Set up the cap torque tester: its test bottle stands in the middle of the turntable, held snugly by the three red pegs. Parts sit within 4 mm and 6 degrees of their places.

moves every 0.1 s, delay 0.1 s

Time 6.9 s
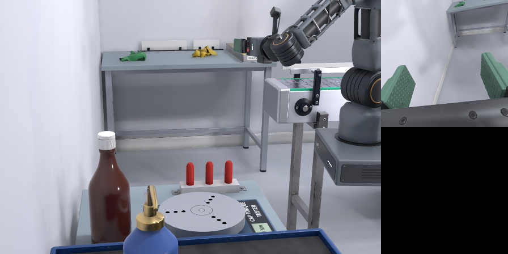C518 R545557643460507591591504540094e630509630

hold
B504500499
B515500497
B530500493
B543500489
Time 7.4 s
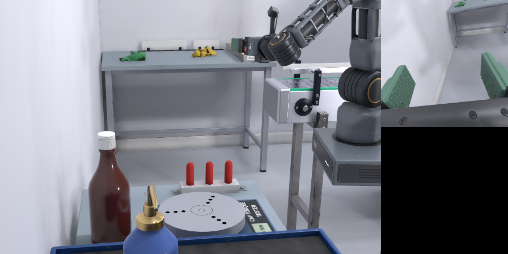C518 R540557643460507591592504540094e623509631

B552499486
B557499485
B558499487
B555499489
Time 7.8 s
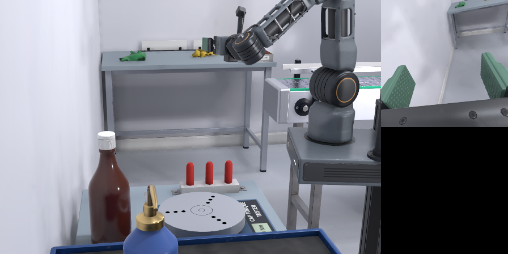C518 R515557649464507593593504536094e599509633

B547500490
B537500492
B523500495
B511500497
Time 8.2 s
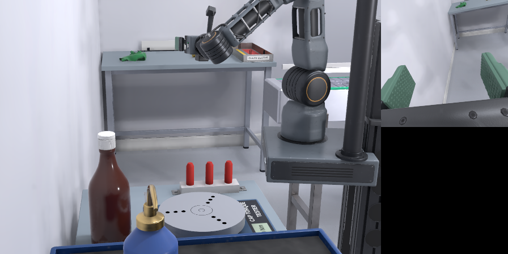C518 R499558653467507594594504533094e583509635

B510500502
B521500505
B536500508
B548500510
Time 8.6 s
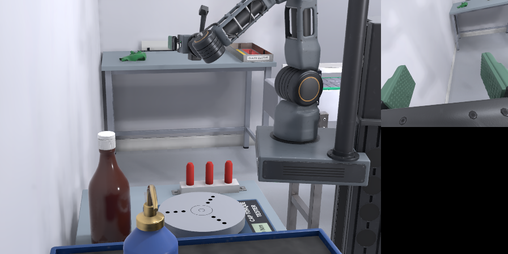C518 R488557653465507593594504535094e574509635

B555501513
B558501514
B557501512
B552500509
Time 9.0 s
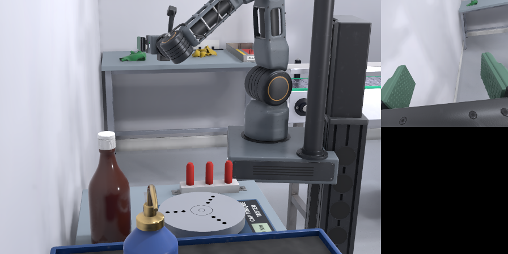C518 R465557651462507592592504538094e549509636

B541500507
B529500506
B514500504
hold
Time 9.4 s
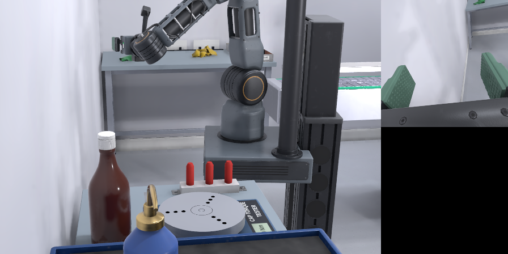C518 R451558650461507592592504539094e536509637

hold
hold
hold
hold
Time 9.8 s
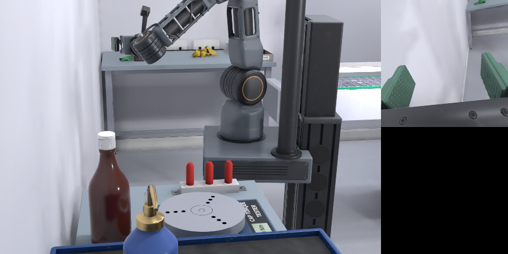C518 R452557650460507592592504539094e536509637

hold
R500497500
R500491500e500491500
R500483500e499482500
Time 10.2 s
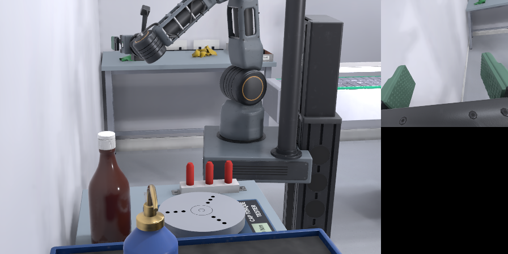C518 R452554650461507592592504539094e537508637

R500477500e500478500
R500474500e502478501
R500475500e502479501
R500479500e501480500
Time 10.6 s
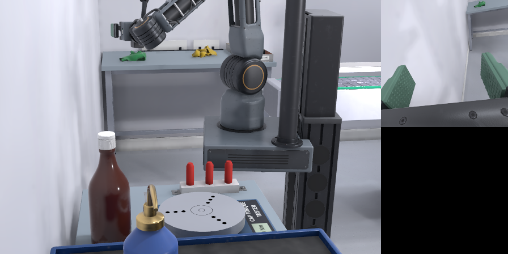C518 R452545650461507592592504539094e537498637

R500481500e500480500
R500481500e499480500
R500481500e499480500
R500485500e497480499
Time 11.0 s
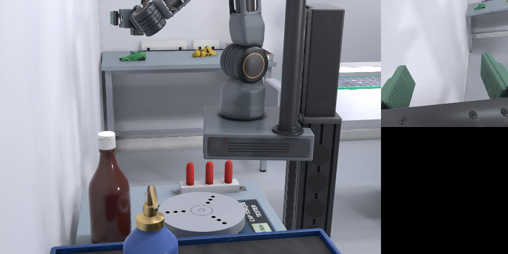C518 R452535650461507592592504539094e537489637

R500493500e497486498
hold
hold
hold
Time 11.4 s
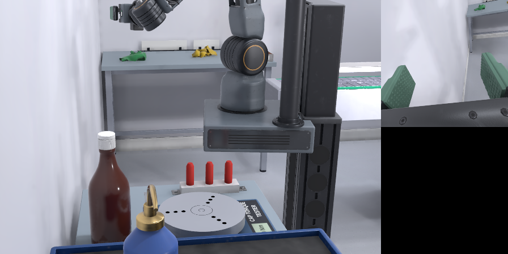C518 R452535650460507592592504539094e536486637

hold
R502503496499498498500
R505507489499495496495
R508513481498492493500
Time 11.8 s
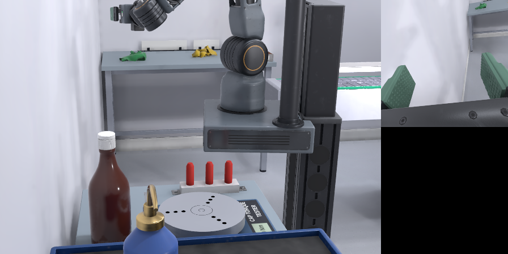C518 R453536647458509590591502542094e537486637

R510518475497489490491
R512520471496488489500
R513522469496487489497
R513522468495487488500
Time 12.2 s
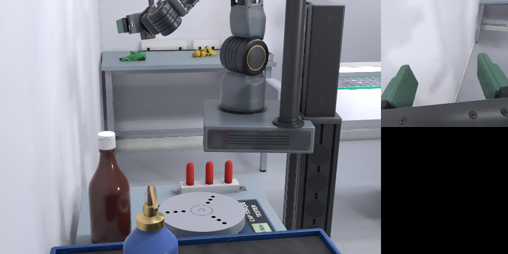C518 R458545635445521581581491558082e540486638

R513522469495487488496
R513522469496486488500
R513522469496486488496
R514523468496487488500
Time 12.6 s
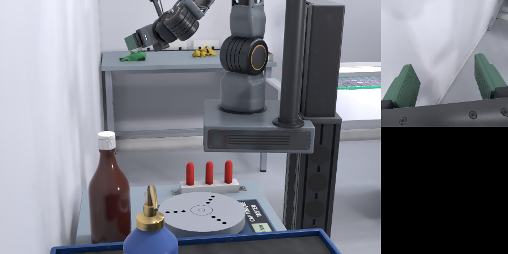C518 R465556619434539564563481576074e542486640

R514522468496487488497
R514523467495486488500
R515523467495487488496
R515522468496487488500
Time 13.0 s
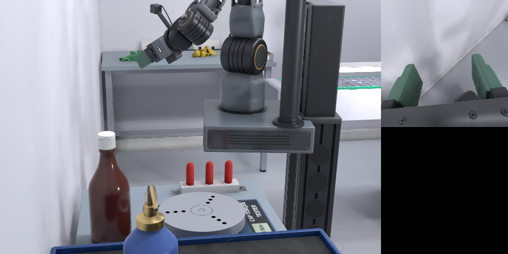C518 R470564607431552550545477586067e541486638

R514522467496486488496
R514522467495486488500
R515523467495487488496
R516523467495487488500
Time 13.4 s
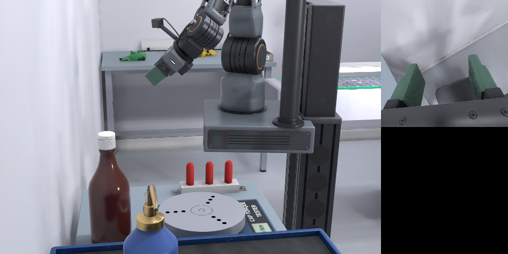C518 R478575591434568531520477595059e539486635

R515522467496487488497
R516522467496486488500
R516522467495486488496
R516521468495487488500
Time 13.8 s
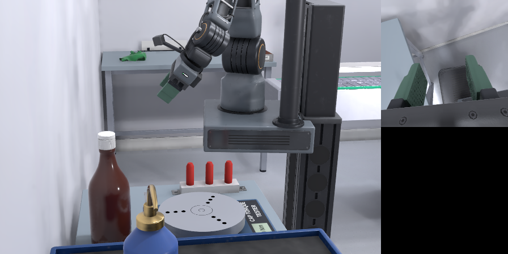C518 R484584578441579515500481598052e537487629

R516521468496486487496
R516522467496486487500
R516522467495487488496
R517521468495487488500
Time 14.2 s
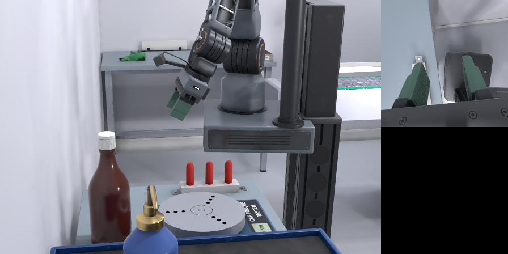C518 R491593564455589500477489597044e534488621

R517522469496487488500
R514529473496488490500
R510535479497491492500
R506531487498495495500
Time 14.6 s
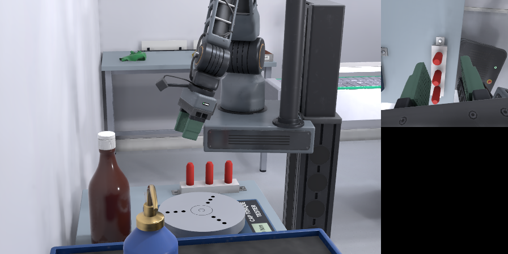C518 R498607552471595488459499591044e530492609

R502522495499498498497
R500511499499499500497
R500503500499500500497
R500500501500500500497
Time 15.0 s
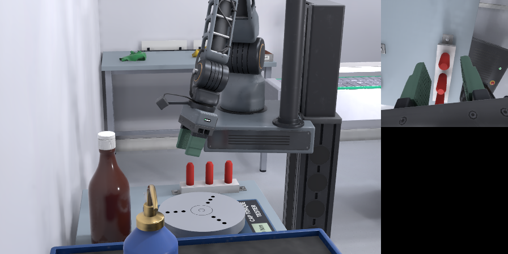C518 R498612551472595487458500591041e529495604

hold
hold
hold
R500508499500500500496
R500516497500500500494
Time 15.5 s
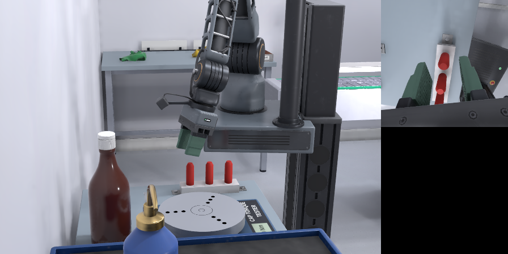C518 R498613551472595487458500591037e528495603

R500524496
R500527498
R500524500
R500518500
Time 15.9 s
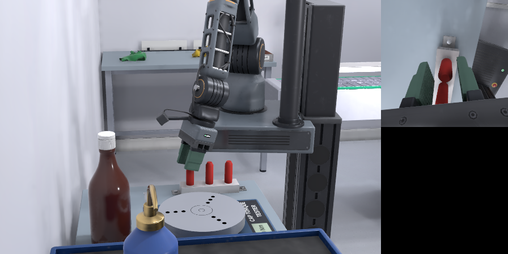C518 R498624550472595487458499591035e526501595

R500509500
hold
hold
R500500500500500500465
hold
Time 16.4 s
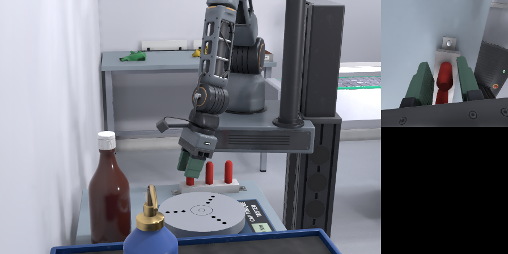C518 R498626550472595487458500591035e525503593

hold
hold
hold
hold
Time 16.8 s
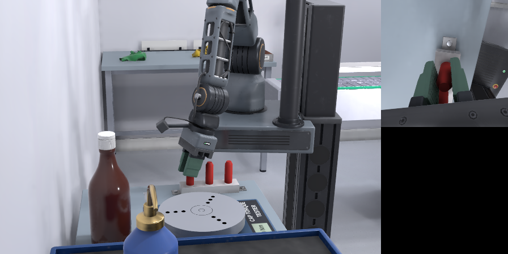C518 R498626550472595487458500591019e525503593

hold
hold
R500491501
R500481501
R500469501
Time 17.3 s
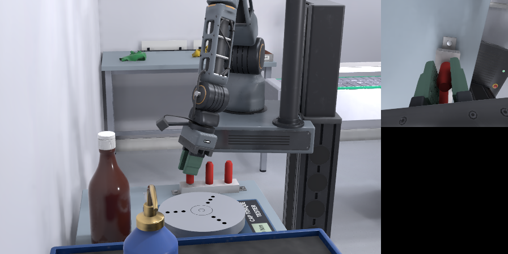C518 R498620550472595487458500591019e526500596

R501460499
R502457495500499500500
R503460489500498500500
R504472476500495500500
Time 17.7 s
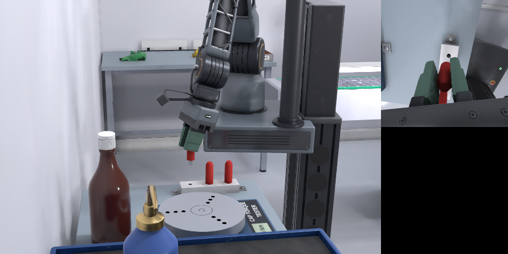C518 R499603547472595486456500590019e531493608

R506484463500492500500
R508494454500490500500
R509499450500489500500
R509500447500489500500
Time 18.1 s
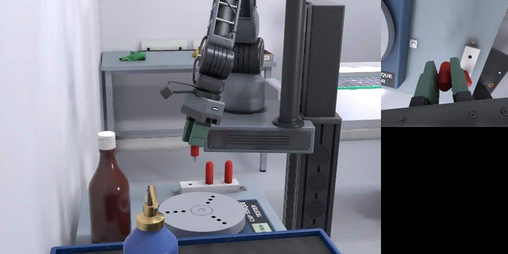C518 R502600529474595483445499583019e531497600

R509499447500489500500
R510499448499489500500
R510499447499488500500
R509500447499488500500
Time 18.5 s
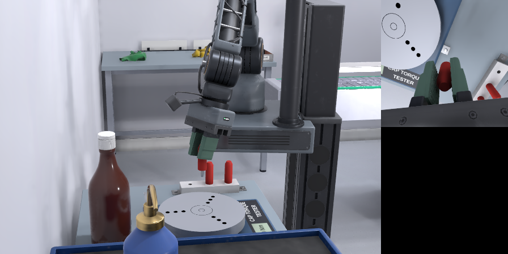C518 R506600506477595479431499572019e531507587

R509500448499489499500
R509500448499489500500
R509499449499489500500
R508500454500490500500
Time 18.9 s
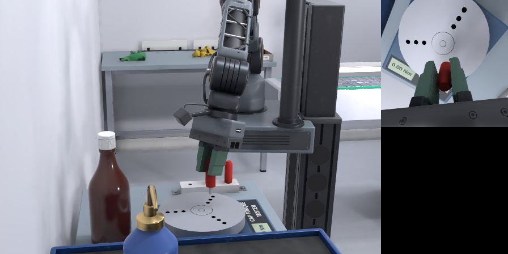C518 R510600483482595476420500560019e531522574

R506501463500492500500
R504505475499495500500
R502508486499497500500
R501506494
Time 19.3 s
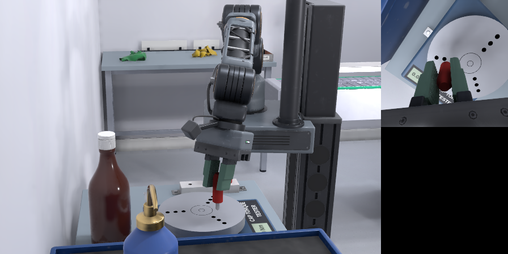C518 R512602471484595474415500552019e531536567

hold
hold
hold
R500505501
R501510501
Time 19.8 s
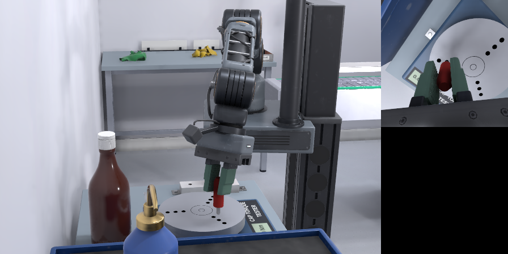C518 R513603471484595474415500552019e531536566

R502512501
R501511500
R500512500
R500514499
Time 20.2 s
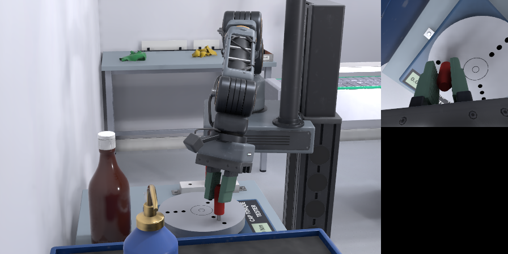C518 R513608471484595474415500552019e531538565

R501509499
hold
hold
R501502499500500500516
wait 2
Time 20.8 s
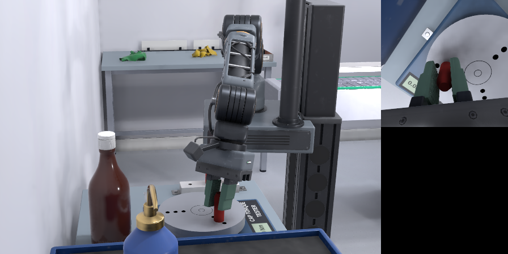C518 R513611471483595474415499552019e531540565

hold
hold
hold
hold
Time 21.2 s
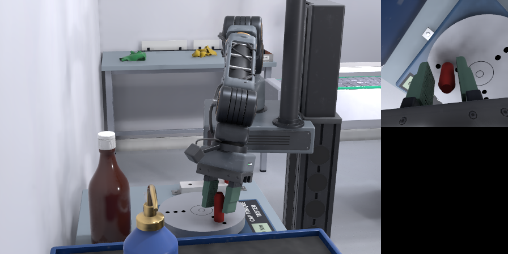C518 R513611471484595474415500552035e532540565

R499499501
R499495501
R499487500
R500477500
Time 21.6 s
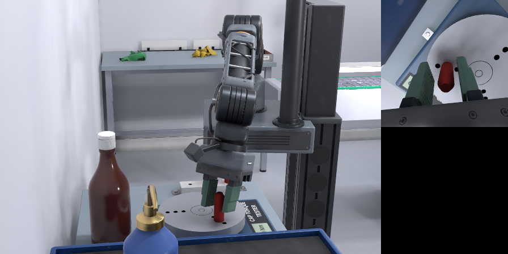C518 R513610471484595474415500552035e532539565

R500469501
R500471506
R500480514500502500500
R499491525500505500500
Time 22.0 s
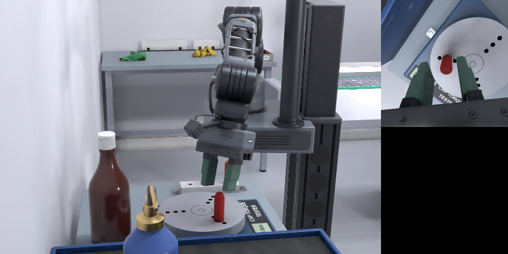C518 R513597474483595474415500553035e532530569

R499500536500506500500
R498506545500507500500
R498509550500508500500
R498510552501509500500
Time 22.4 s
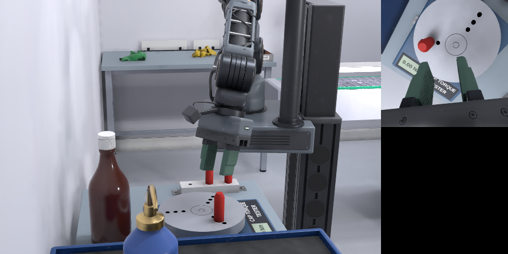C518 R512599492481595475422500562035e533513580

R498510553501509500500
R499509552501509500500
R499509553501509499500
R498510553501509499500
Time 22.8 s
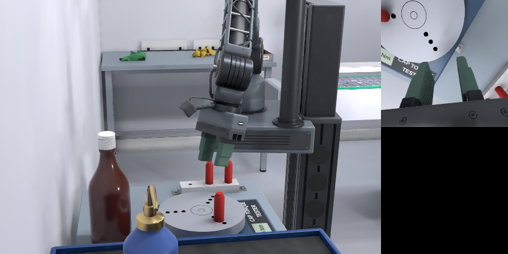C518 R512602512478595478429500571035e533502591

R498510552501508500500
R498510553501508500500
R498509553501509500500
R498509548501509500500
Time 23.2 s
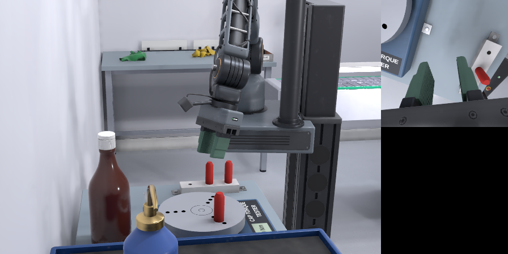C518 R511606535476595481439500579035e534495602

R498508540501507500500
R499510529500505500500
R499513517500503500500
R500512507
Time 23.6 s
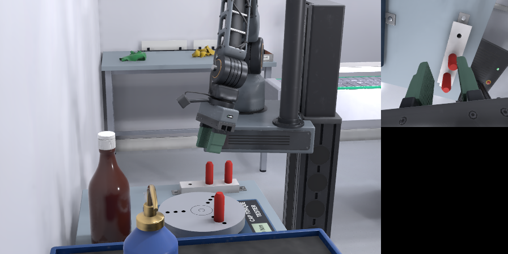C518 R511610551475595483447501585035e534493606

R500506502
hold
hold
hold
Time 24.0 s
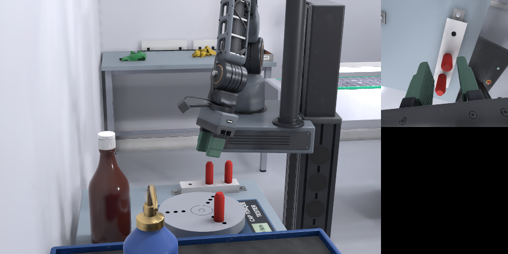C518 R511613552475595484447500585035e534494605

R500507500
R500514501
R500521501
R500525501
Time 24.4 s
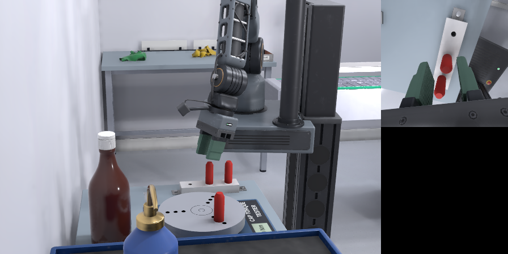C518 R511617552475595484447500585035e533496600

R500522500
R500516500
R500509500
hold
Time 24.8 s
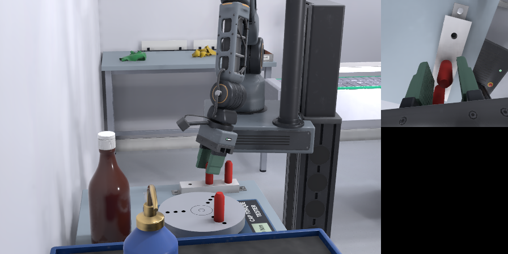C518 R511626552475595484447500585035e531501594

hold
R500499500500500500465
hold
hold
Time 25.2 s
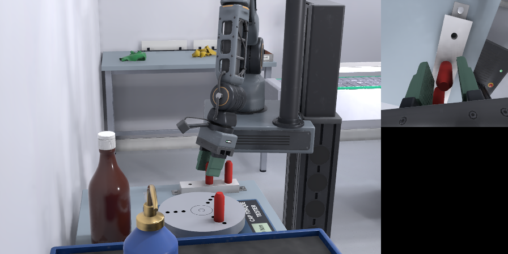C518 R511626552475595484447500585035e531501594

hold
hold
hold
hold
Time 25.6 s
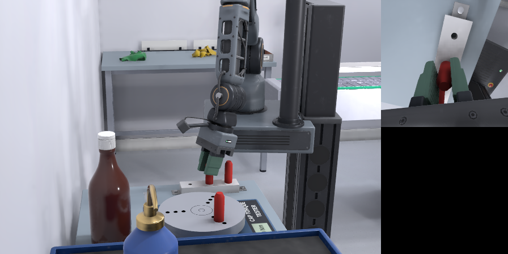C518 R511626552475595484447500585019e531501594

hold
R500492501
R500482501
R500471500
R500463500
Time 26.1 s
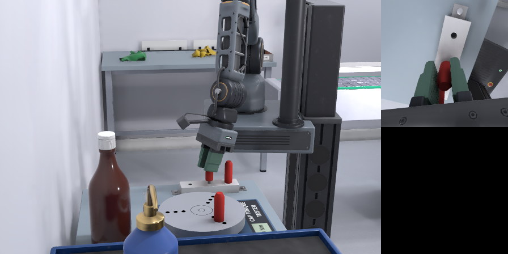C518 R511619552475595484447500585019e532497600

R499460497
R498462493500499500500
R495471480500497500500
R492482468501496500500
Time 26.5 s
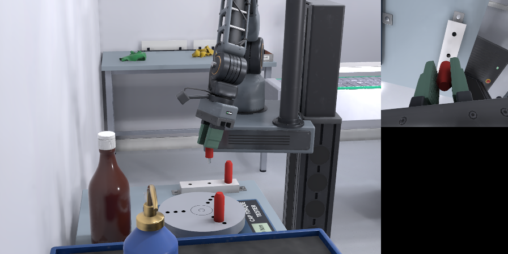C518 R510604549475595483446501584019e535491611

R489492459501495500500
R488497454500494500500
R487499452499493500500
R487500452499493500500
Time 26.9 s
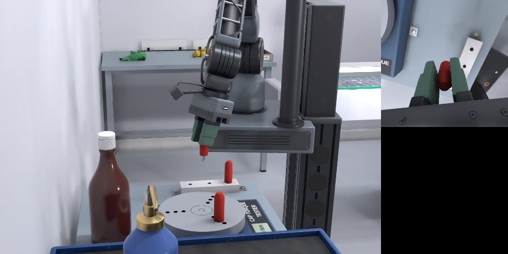C518 R505600531476596483440500580019e531497600

R486500451499493500500
R486499451500493501500
R487499450500494501500
R487500451499494500500
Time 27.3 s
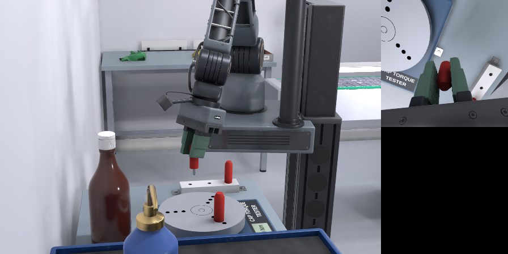C518 R499600510478596480432499573019e527507587

R487500451499493500500
R487499453499493500500
R489499459499495500500
R491500467499496500500
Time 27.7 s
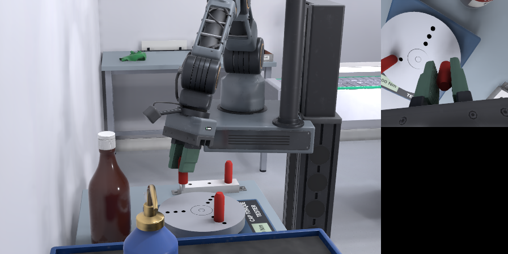C518 R494600489480596478425500566019e524522575

R494505479499497501500
R496508488
R498506495500499500500
R500502499
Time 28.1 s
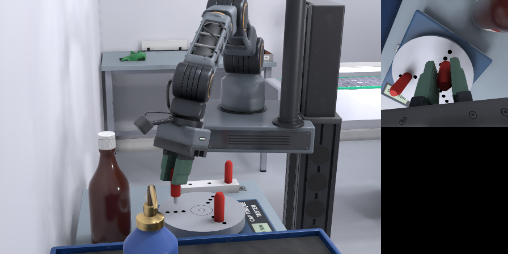C518 R491603480481595477423500563019e522531571

hold
hold
R500500500
hold
R500503500
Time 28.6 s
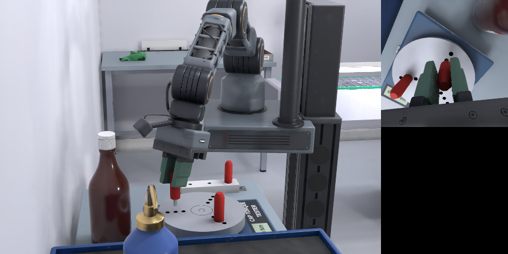C518 R491603480481595477422500563019e522531571

R500507500
R500510500
R499511500
R499512500
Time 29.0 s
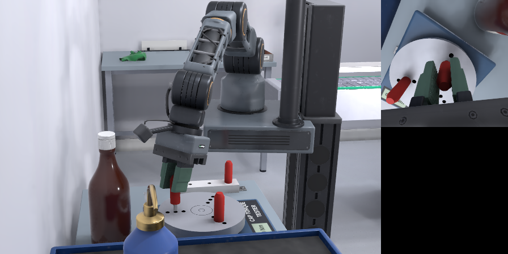C518 R491607480481595477422500563019e522533570

R499513500
R499512500
hold
hold
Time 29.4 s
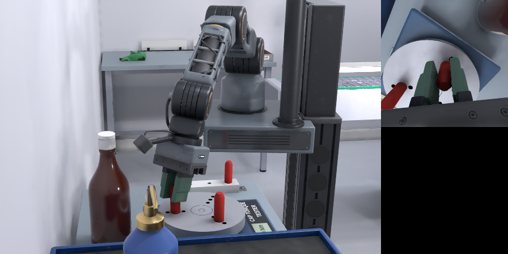C518 R491611480481595477422500563019e522534569

R499501500500500500516
hold
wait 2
R499501500
hold
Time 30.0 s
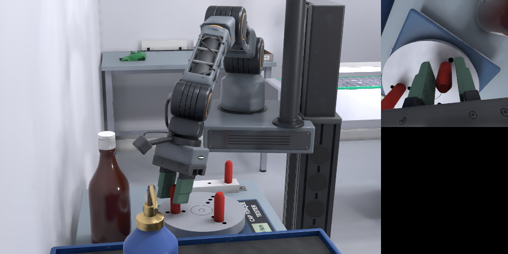C518 R491611480481595477422500563035e522535569

R500498500
R501491500
R501482500
R501473500
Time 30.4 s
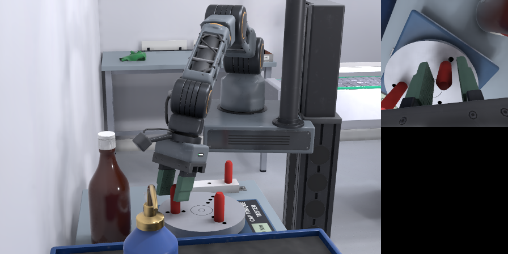C518 R491606480481595477422500563035e522533570

R501469502
R504474509500501500500
R508485518500502500500
R512496528500504500500
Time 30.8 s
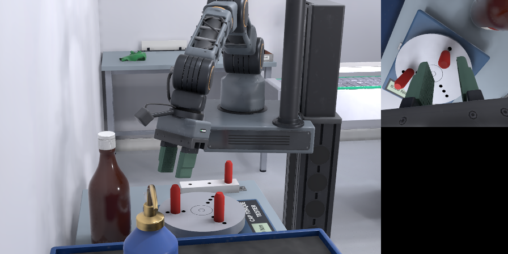C518 R493597484481595477423500564035e523524574

R515504537500505500500
R518508543500505500500
R519509547501505500500
R520510548501506500500
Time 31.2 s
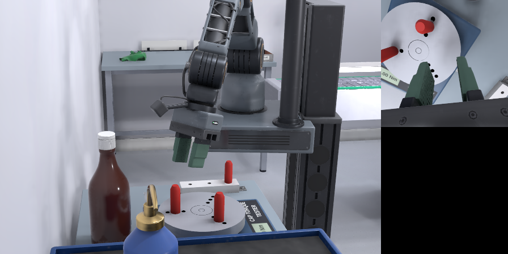C518 R502600504479595478429500571035e528509584

R521510548501506500500
R521509549501506500500
R520509548501506500500
R521510548501506499500
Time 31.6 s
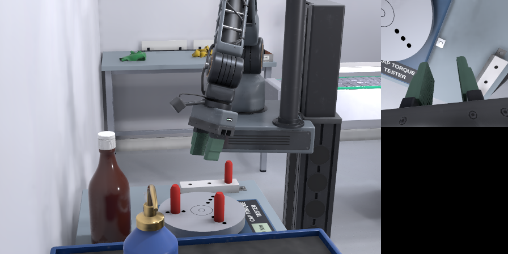C518 R510603523477595480435500576035e533500595

R521510548501506499500
R520509547500506500500
R519509546500505500500
R517509540501504500500
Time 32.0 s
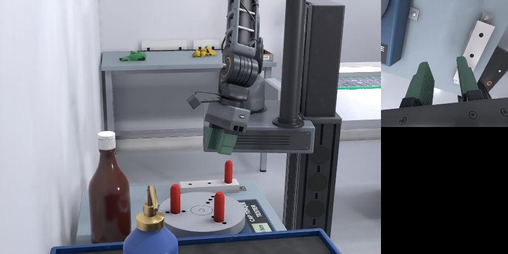C518 R519607543476595482442501581035e537493605

R514509532501504500500
R509511521
R505513511501502500500
R502509504
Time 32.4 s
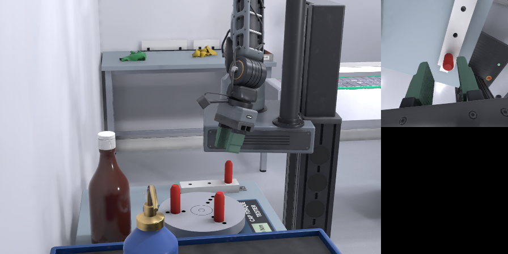C518 R523612553475596484446500584035e539493607

hold
hold
hold
R500507500
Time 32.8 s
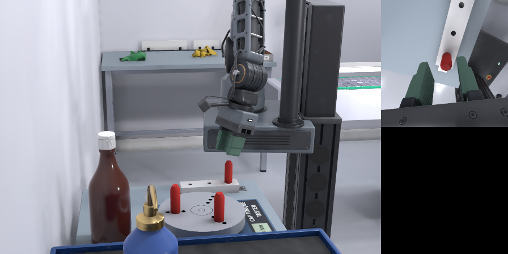C518 R523613553475596484446499584035e539493606

R500515500
R499522500
R499525500499500500500
R500522501
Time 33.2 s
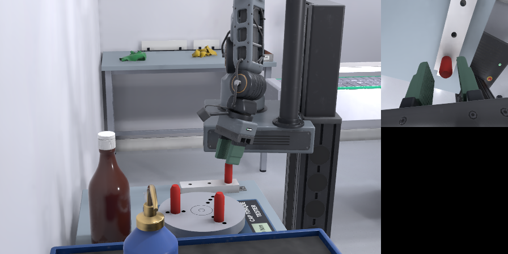C518 R523623554475596484446500584035e538497598

R501516501
R501509500
hold
hold
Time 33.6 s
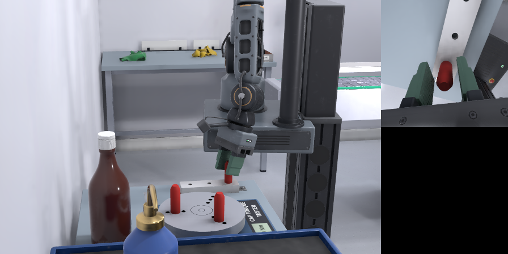C518 R524626554475596484446500584035e538500594

R500499500500500500465
hold
R499500500
hold
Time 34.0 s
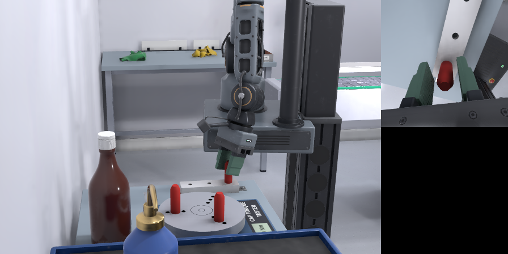C518 R523626554475596484446500584025e538500594

hold
hold
hold
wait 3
R501492501
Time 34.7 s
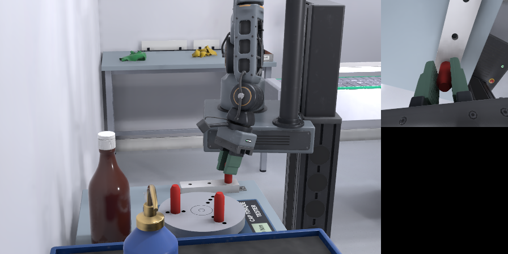C518 R523626554475596484446500584019e538500594

R500483501
R500472500
R500464500
R500460498
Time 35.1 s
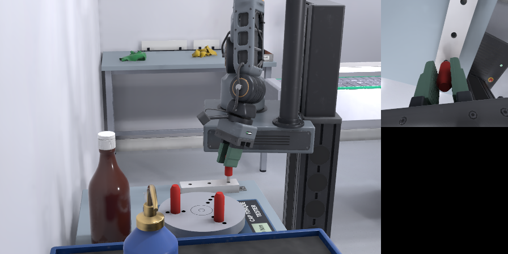C518 R523617554475595484446500584019e539494605

R499461493501498500500
R496470482501496500500
R493480470500494499500
R490490460500492500500
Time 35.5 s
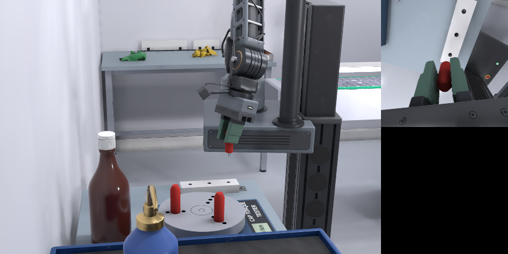C518 R522602548476596483442500582019e538491612

R489497455500491500500
R489499453500491500500
R489499452499491500500
R489499451499491500500
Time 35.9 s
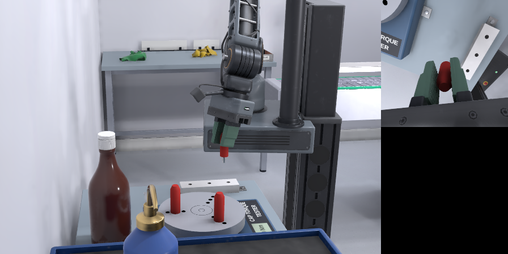C518 R517600528479596481432500573019e536497599

R489500452499490500500
R489500452500490501500
R489499454500491501500
R491499459499492500500
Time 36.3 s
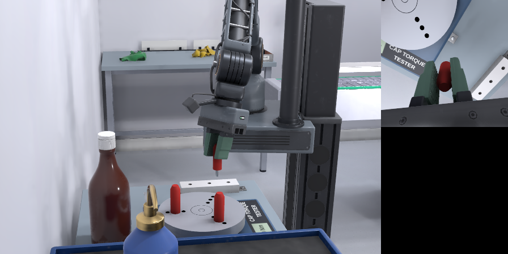C518 R513600507481596478422499563019e532506587

R493501468499494500500
R495504479499496500500
R497508488
R499506495500499500500
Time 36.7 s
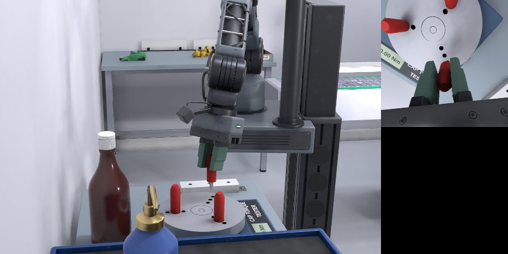C518 R510602495483596476417500556019e531513580

hold
hold
R500500501
hold
R500505500
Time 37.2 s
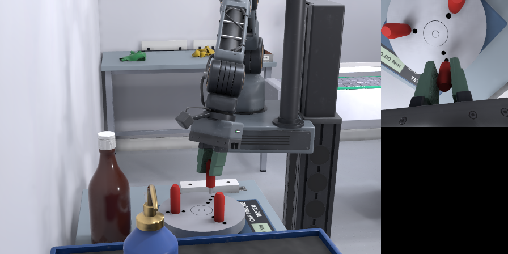C518 R510603494484596476417500556019e531514580

R500510500
R500512500
R500511501
R500512501
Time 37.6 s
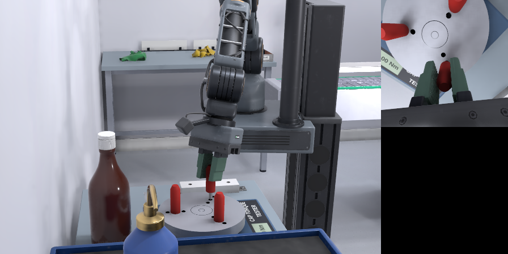C518 R510607494484596476417500556019e530516578

R500513501
R500509501
hold
hold
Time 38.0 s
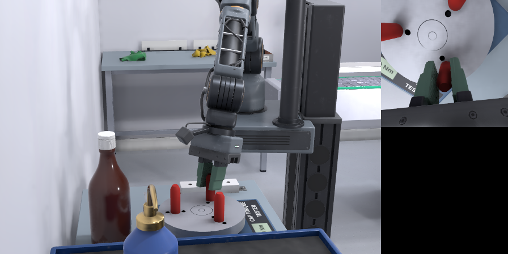C518 R510611494483596475417500556019e530517577

R500501501500500500516
hold
hold
hold
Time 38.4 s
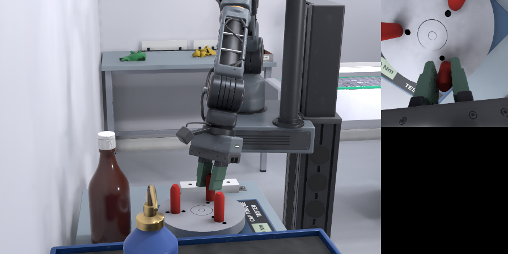C518 R510611495483595475417500556029e530517577

R500500500
hold
R500495500
R500487500
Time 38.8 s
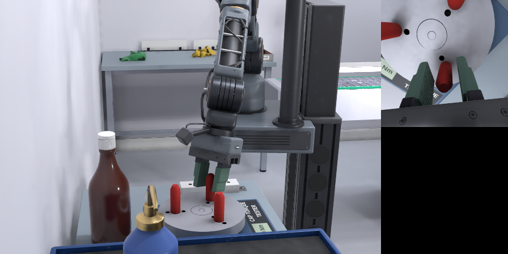C518 R510610495483596475417500556035e530517577

R500476500
R500465500
R495460499500500500503
R488462499499501501500
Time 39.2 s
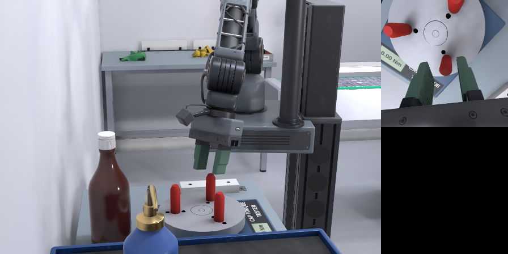C518 R509597494483595475417500556035e531512582

R477469497499502501506
R465474495498503502500
R457478493497504502511
R454478493496504503500
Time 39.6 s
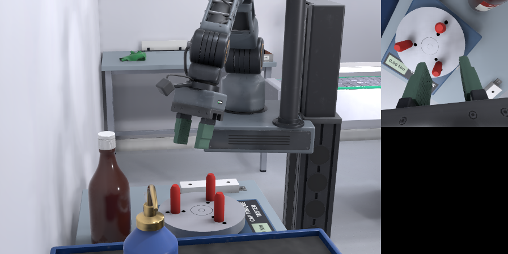C518 R495585492480594473420500560046e526511584

R453477493496504503505
R453478493497504503500
R452477493497504503505
R453478493496504503500
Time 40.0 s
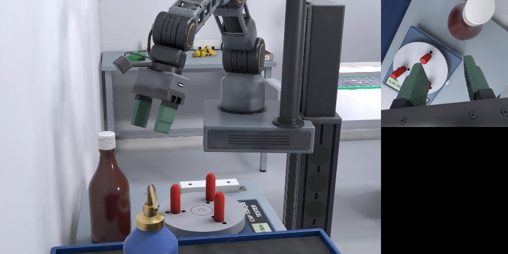C518 R472574489474591469424500565056e518515582

R457479494496504503503
R463483494497503502500
R474492496498502502500
R484503497
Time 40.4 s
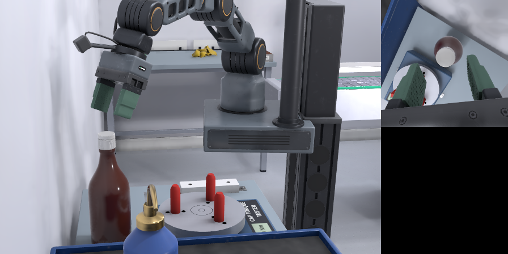C518 R458568487470590467426500568059e511522580

R492506498
R497504499
R499501501
R500500501
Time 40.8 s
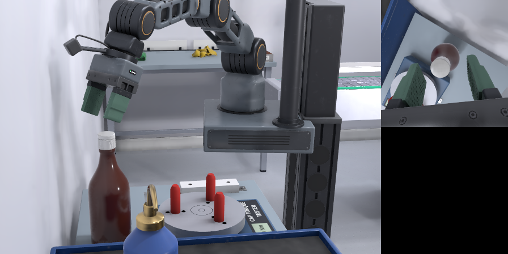C518 R456570487469589467426500568059e510524579

hold
R501504498
R503511494
R503519492500500500495
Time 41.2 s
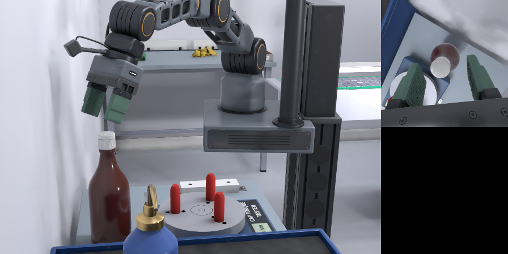C518 R457572486469589467426500568059e510526578

R502526494
R501528497499501500491
R500523499
R500515500500500500500
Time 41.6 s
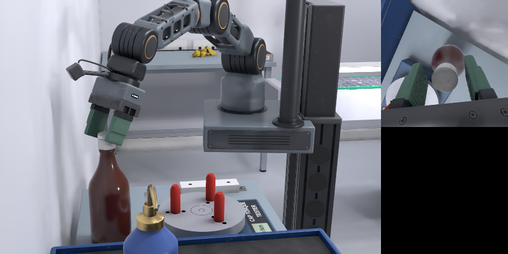C518 R457583484469589467427500568050e510529576

R500507501
hold
hold
R500499500500500500460
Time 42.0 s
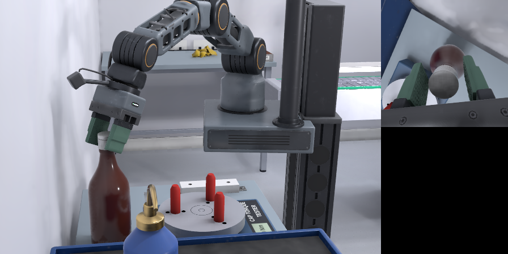C518 R457585484469589467427500568050e510529576

R500500500500500500460
R500500500500500500460
R500500500500500500460
R500500500500500500464
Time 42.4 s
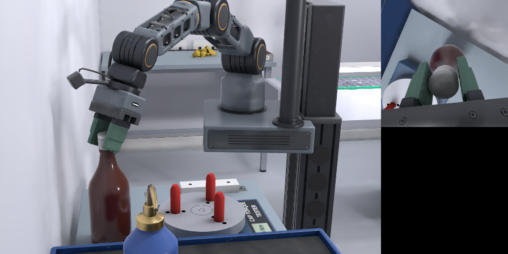C518 R457585484469589467427500568033e510529576

hold
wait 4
R500492500
R502482500
R506468500
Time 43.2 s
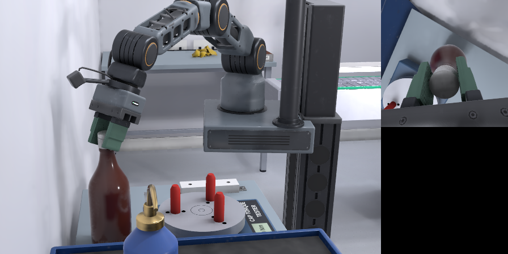C518 R457582484469589467427500568033e510529576

R511458501
R514451500
R516450499
R520452499499499501500
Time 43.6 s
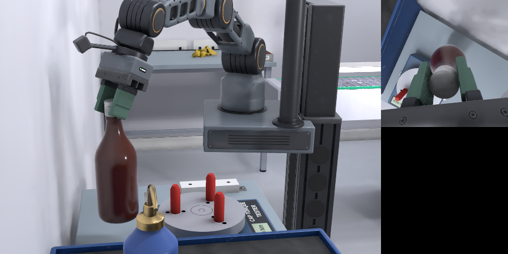C518 R464560483469589467427500568033e513525577

R526456499499498501500
R536463499499497500500
R542473498500496500500
R547483498500495500500
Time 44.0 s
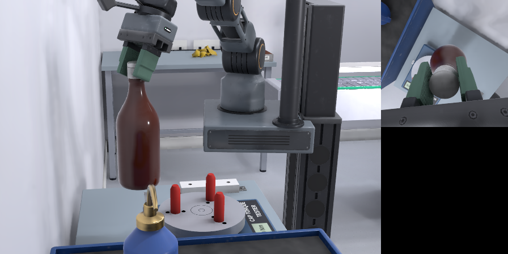C518 R478547483470589466424500565033e520519579

R550489498500495500500
R548491499500495500500
R543493499500495500500
R532495499
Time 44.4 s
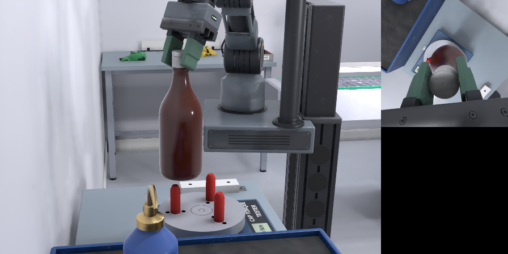C518 R500544481473589463419500558033e529512582

R522496500500498500500
R510497501
hold
hold
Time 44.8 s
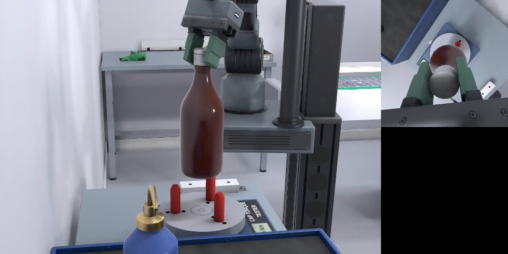C518 R504543481474589463418499558033e531510583

hold
R501503500
R501509500
R501513500
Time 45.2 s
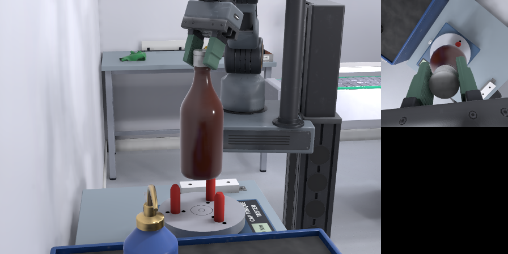C518 R504546481474589463418500557033e531510583

R501513501
R502511501
R502509501
hold
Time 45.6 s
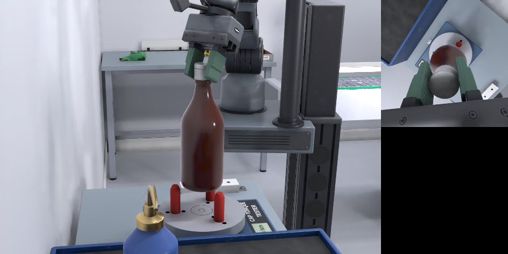C518 R505551481474589463418500558033e532510583

R500500501
hold
R500499501
R499499501
hold
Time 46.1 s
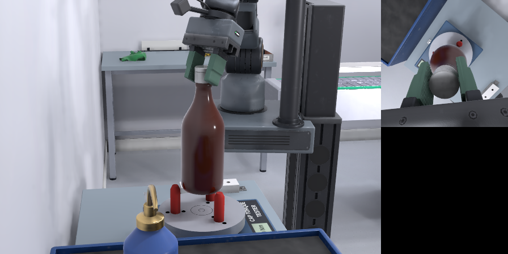C518 R505551481474589463418500558033e532510583

hold
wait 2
R501501501
R501504501
R500506500
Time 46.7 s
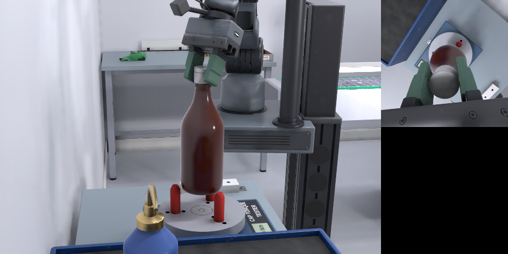C518 R505553481474589463418500558033e532509584

R500507500
R500508501
R501508501
R500507501
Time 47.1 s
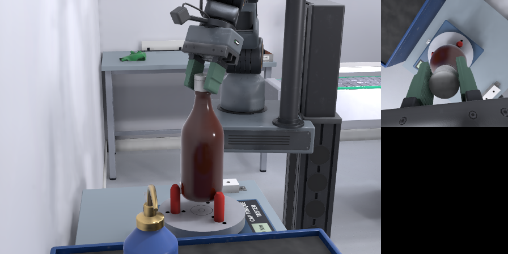C518 R505556481474589463418500557033e532510583

R500507501
R500507501
R501508501
R501508501
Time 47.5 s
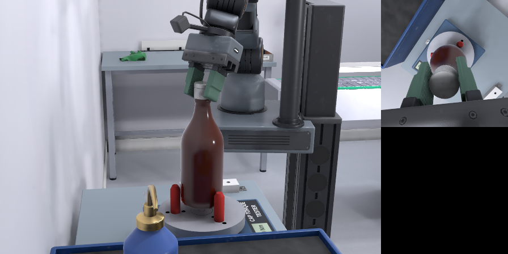C518 R505560481474589463418500558033e532510583

R500507501
R500506501
R500504501
hold
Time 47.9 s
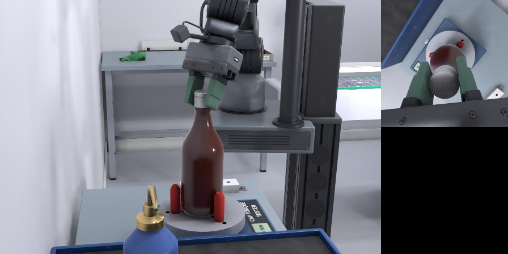C518 R505564481474589463418500557033e532510583

hold
R500501500500500500517
hold
hold
R501501500
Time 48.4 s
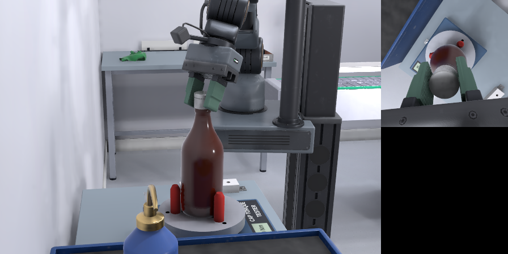C518 R505564481474589463418500557043e532510583

hold
hold
R500497502500500500504
R502491504
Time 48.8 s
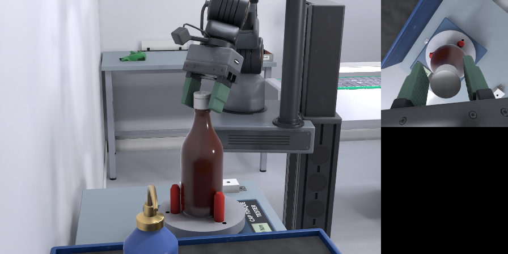C518 R505564481474589463418500557054e532510583

R505482508500500500511
R508474511
R510467514500500500516
R511463516
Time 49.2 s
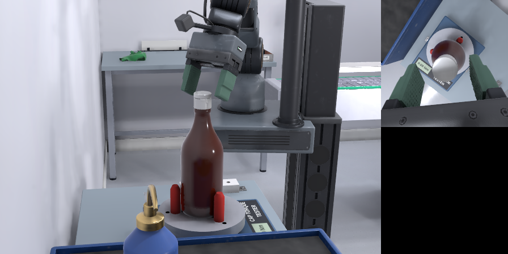C518 R507555485474589463418500557069e533505588

R510462517500500500516
R510464515
R509472512501500500506
R506481508
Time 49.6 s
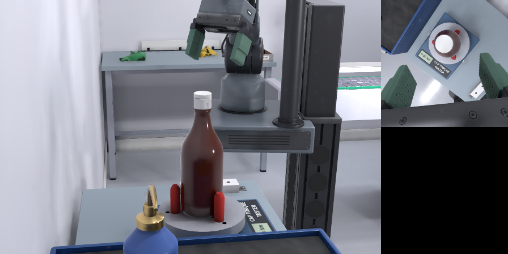C518 R512539492473589463418500557093e536500595

R503489505
hold
R500499500
hold
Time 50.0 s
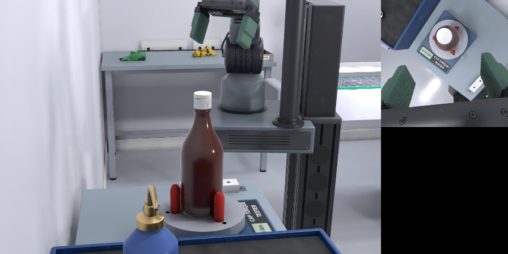C518 R513535493473589463418499557093e536499596

hold
hold
hold
hold
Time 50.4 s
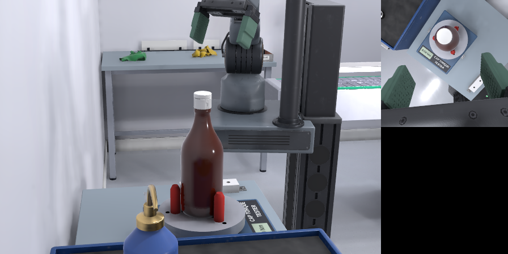C518 R513535493473589463418499557093e536499596

hold
hold
hold
hold
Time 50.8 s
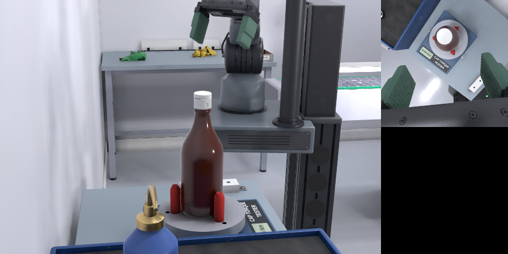C518 R513535493473589463418499557093e536499596

done
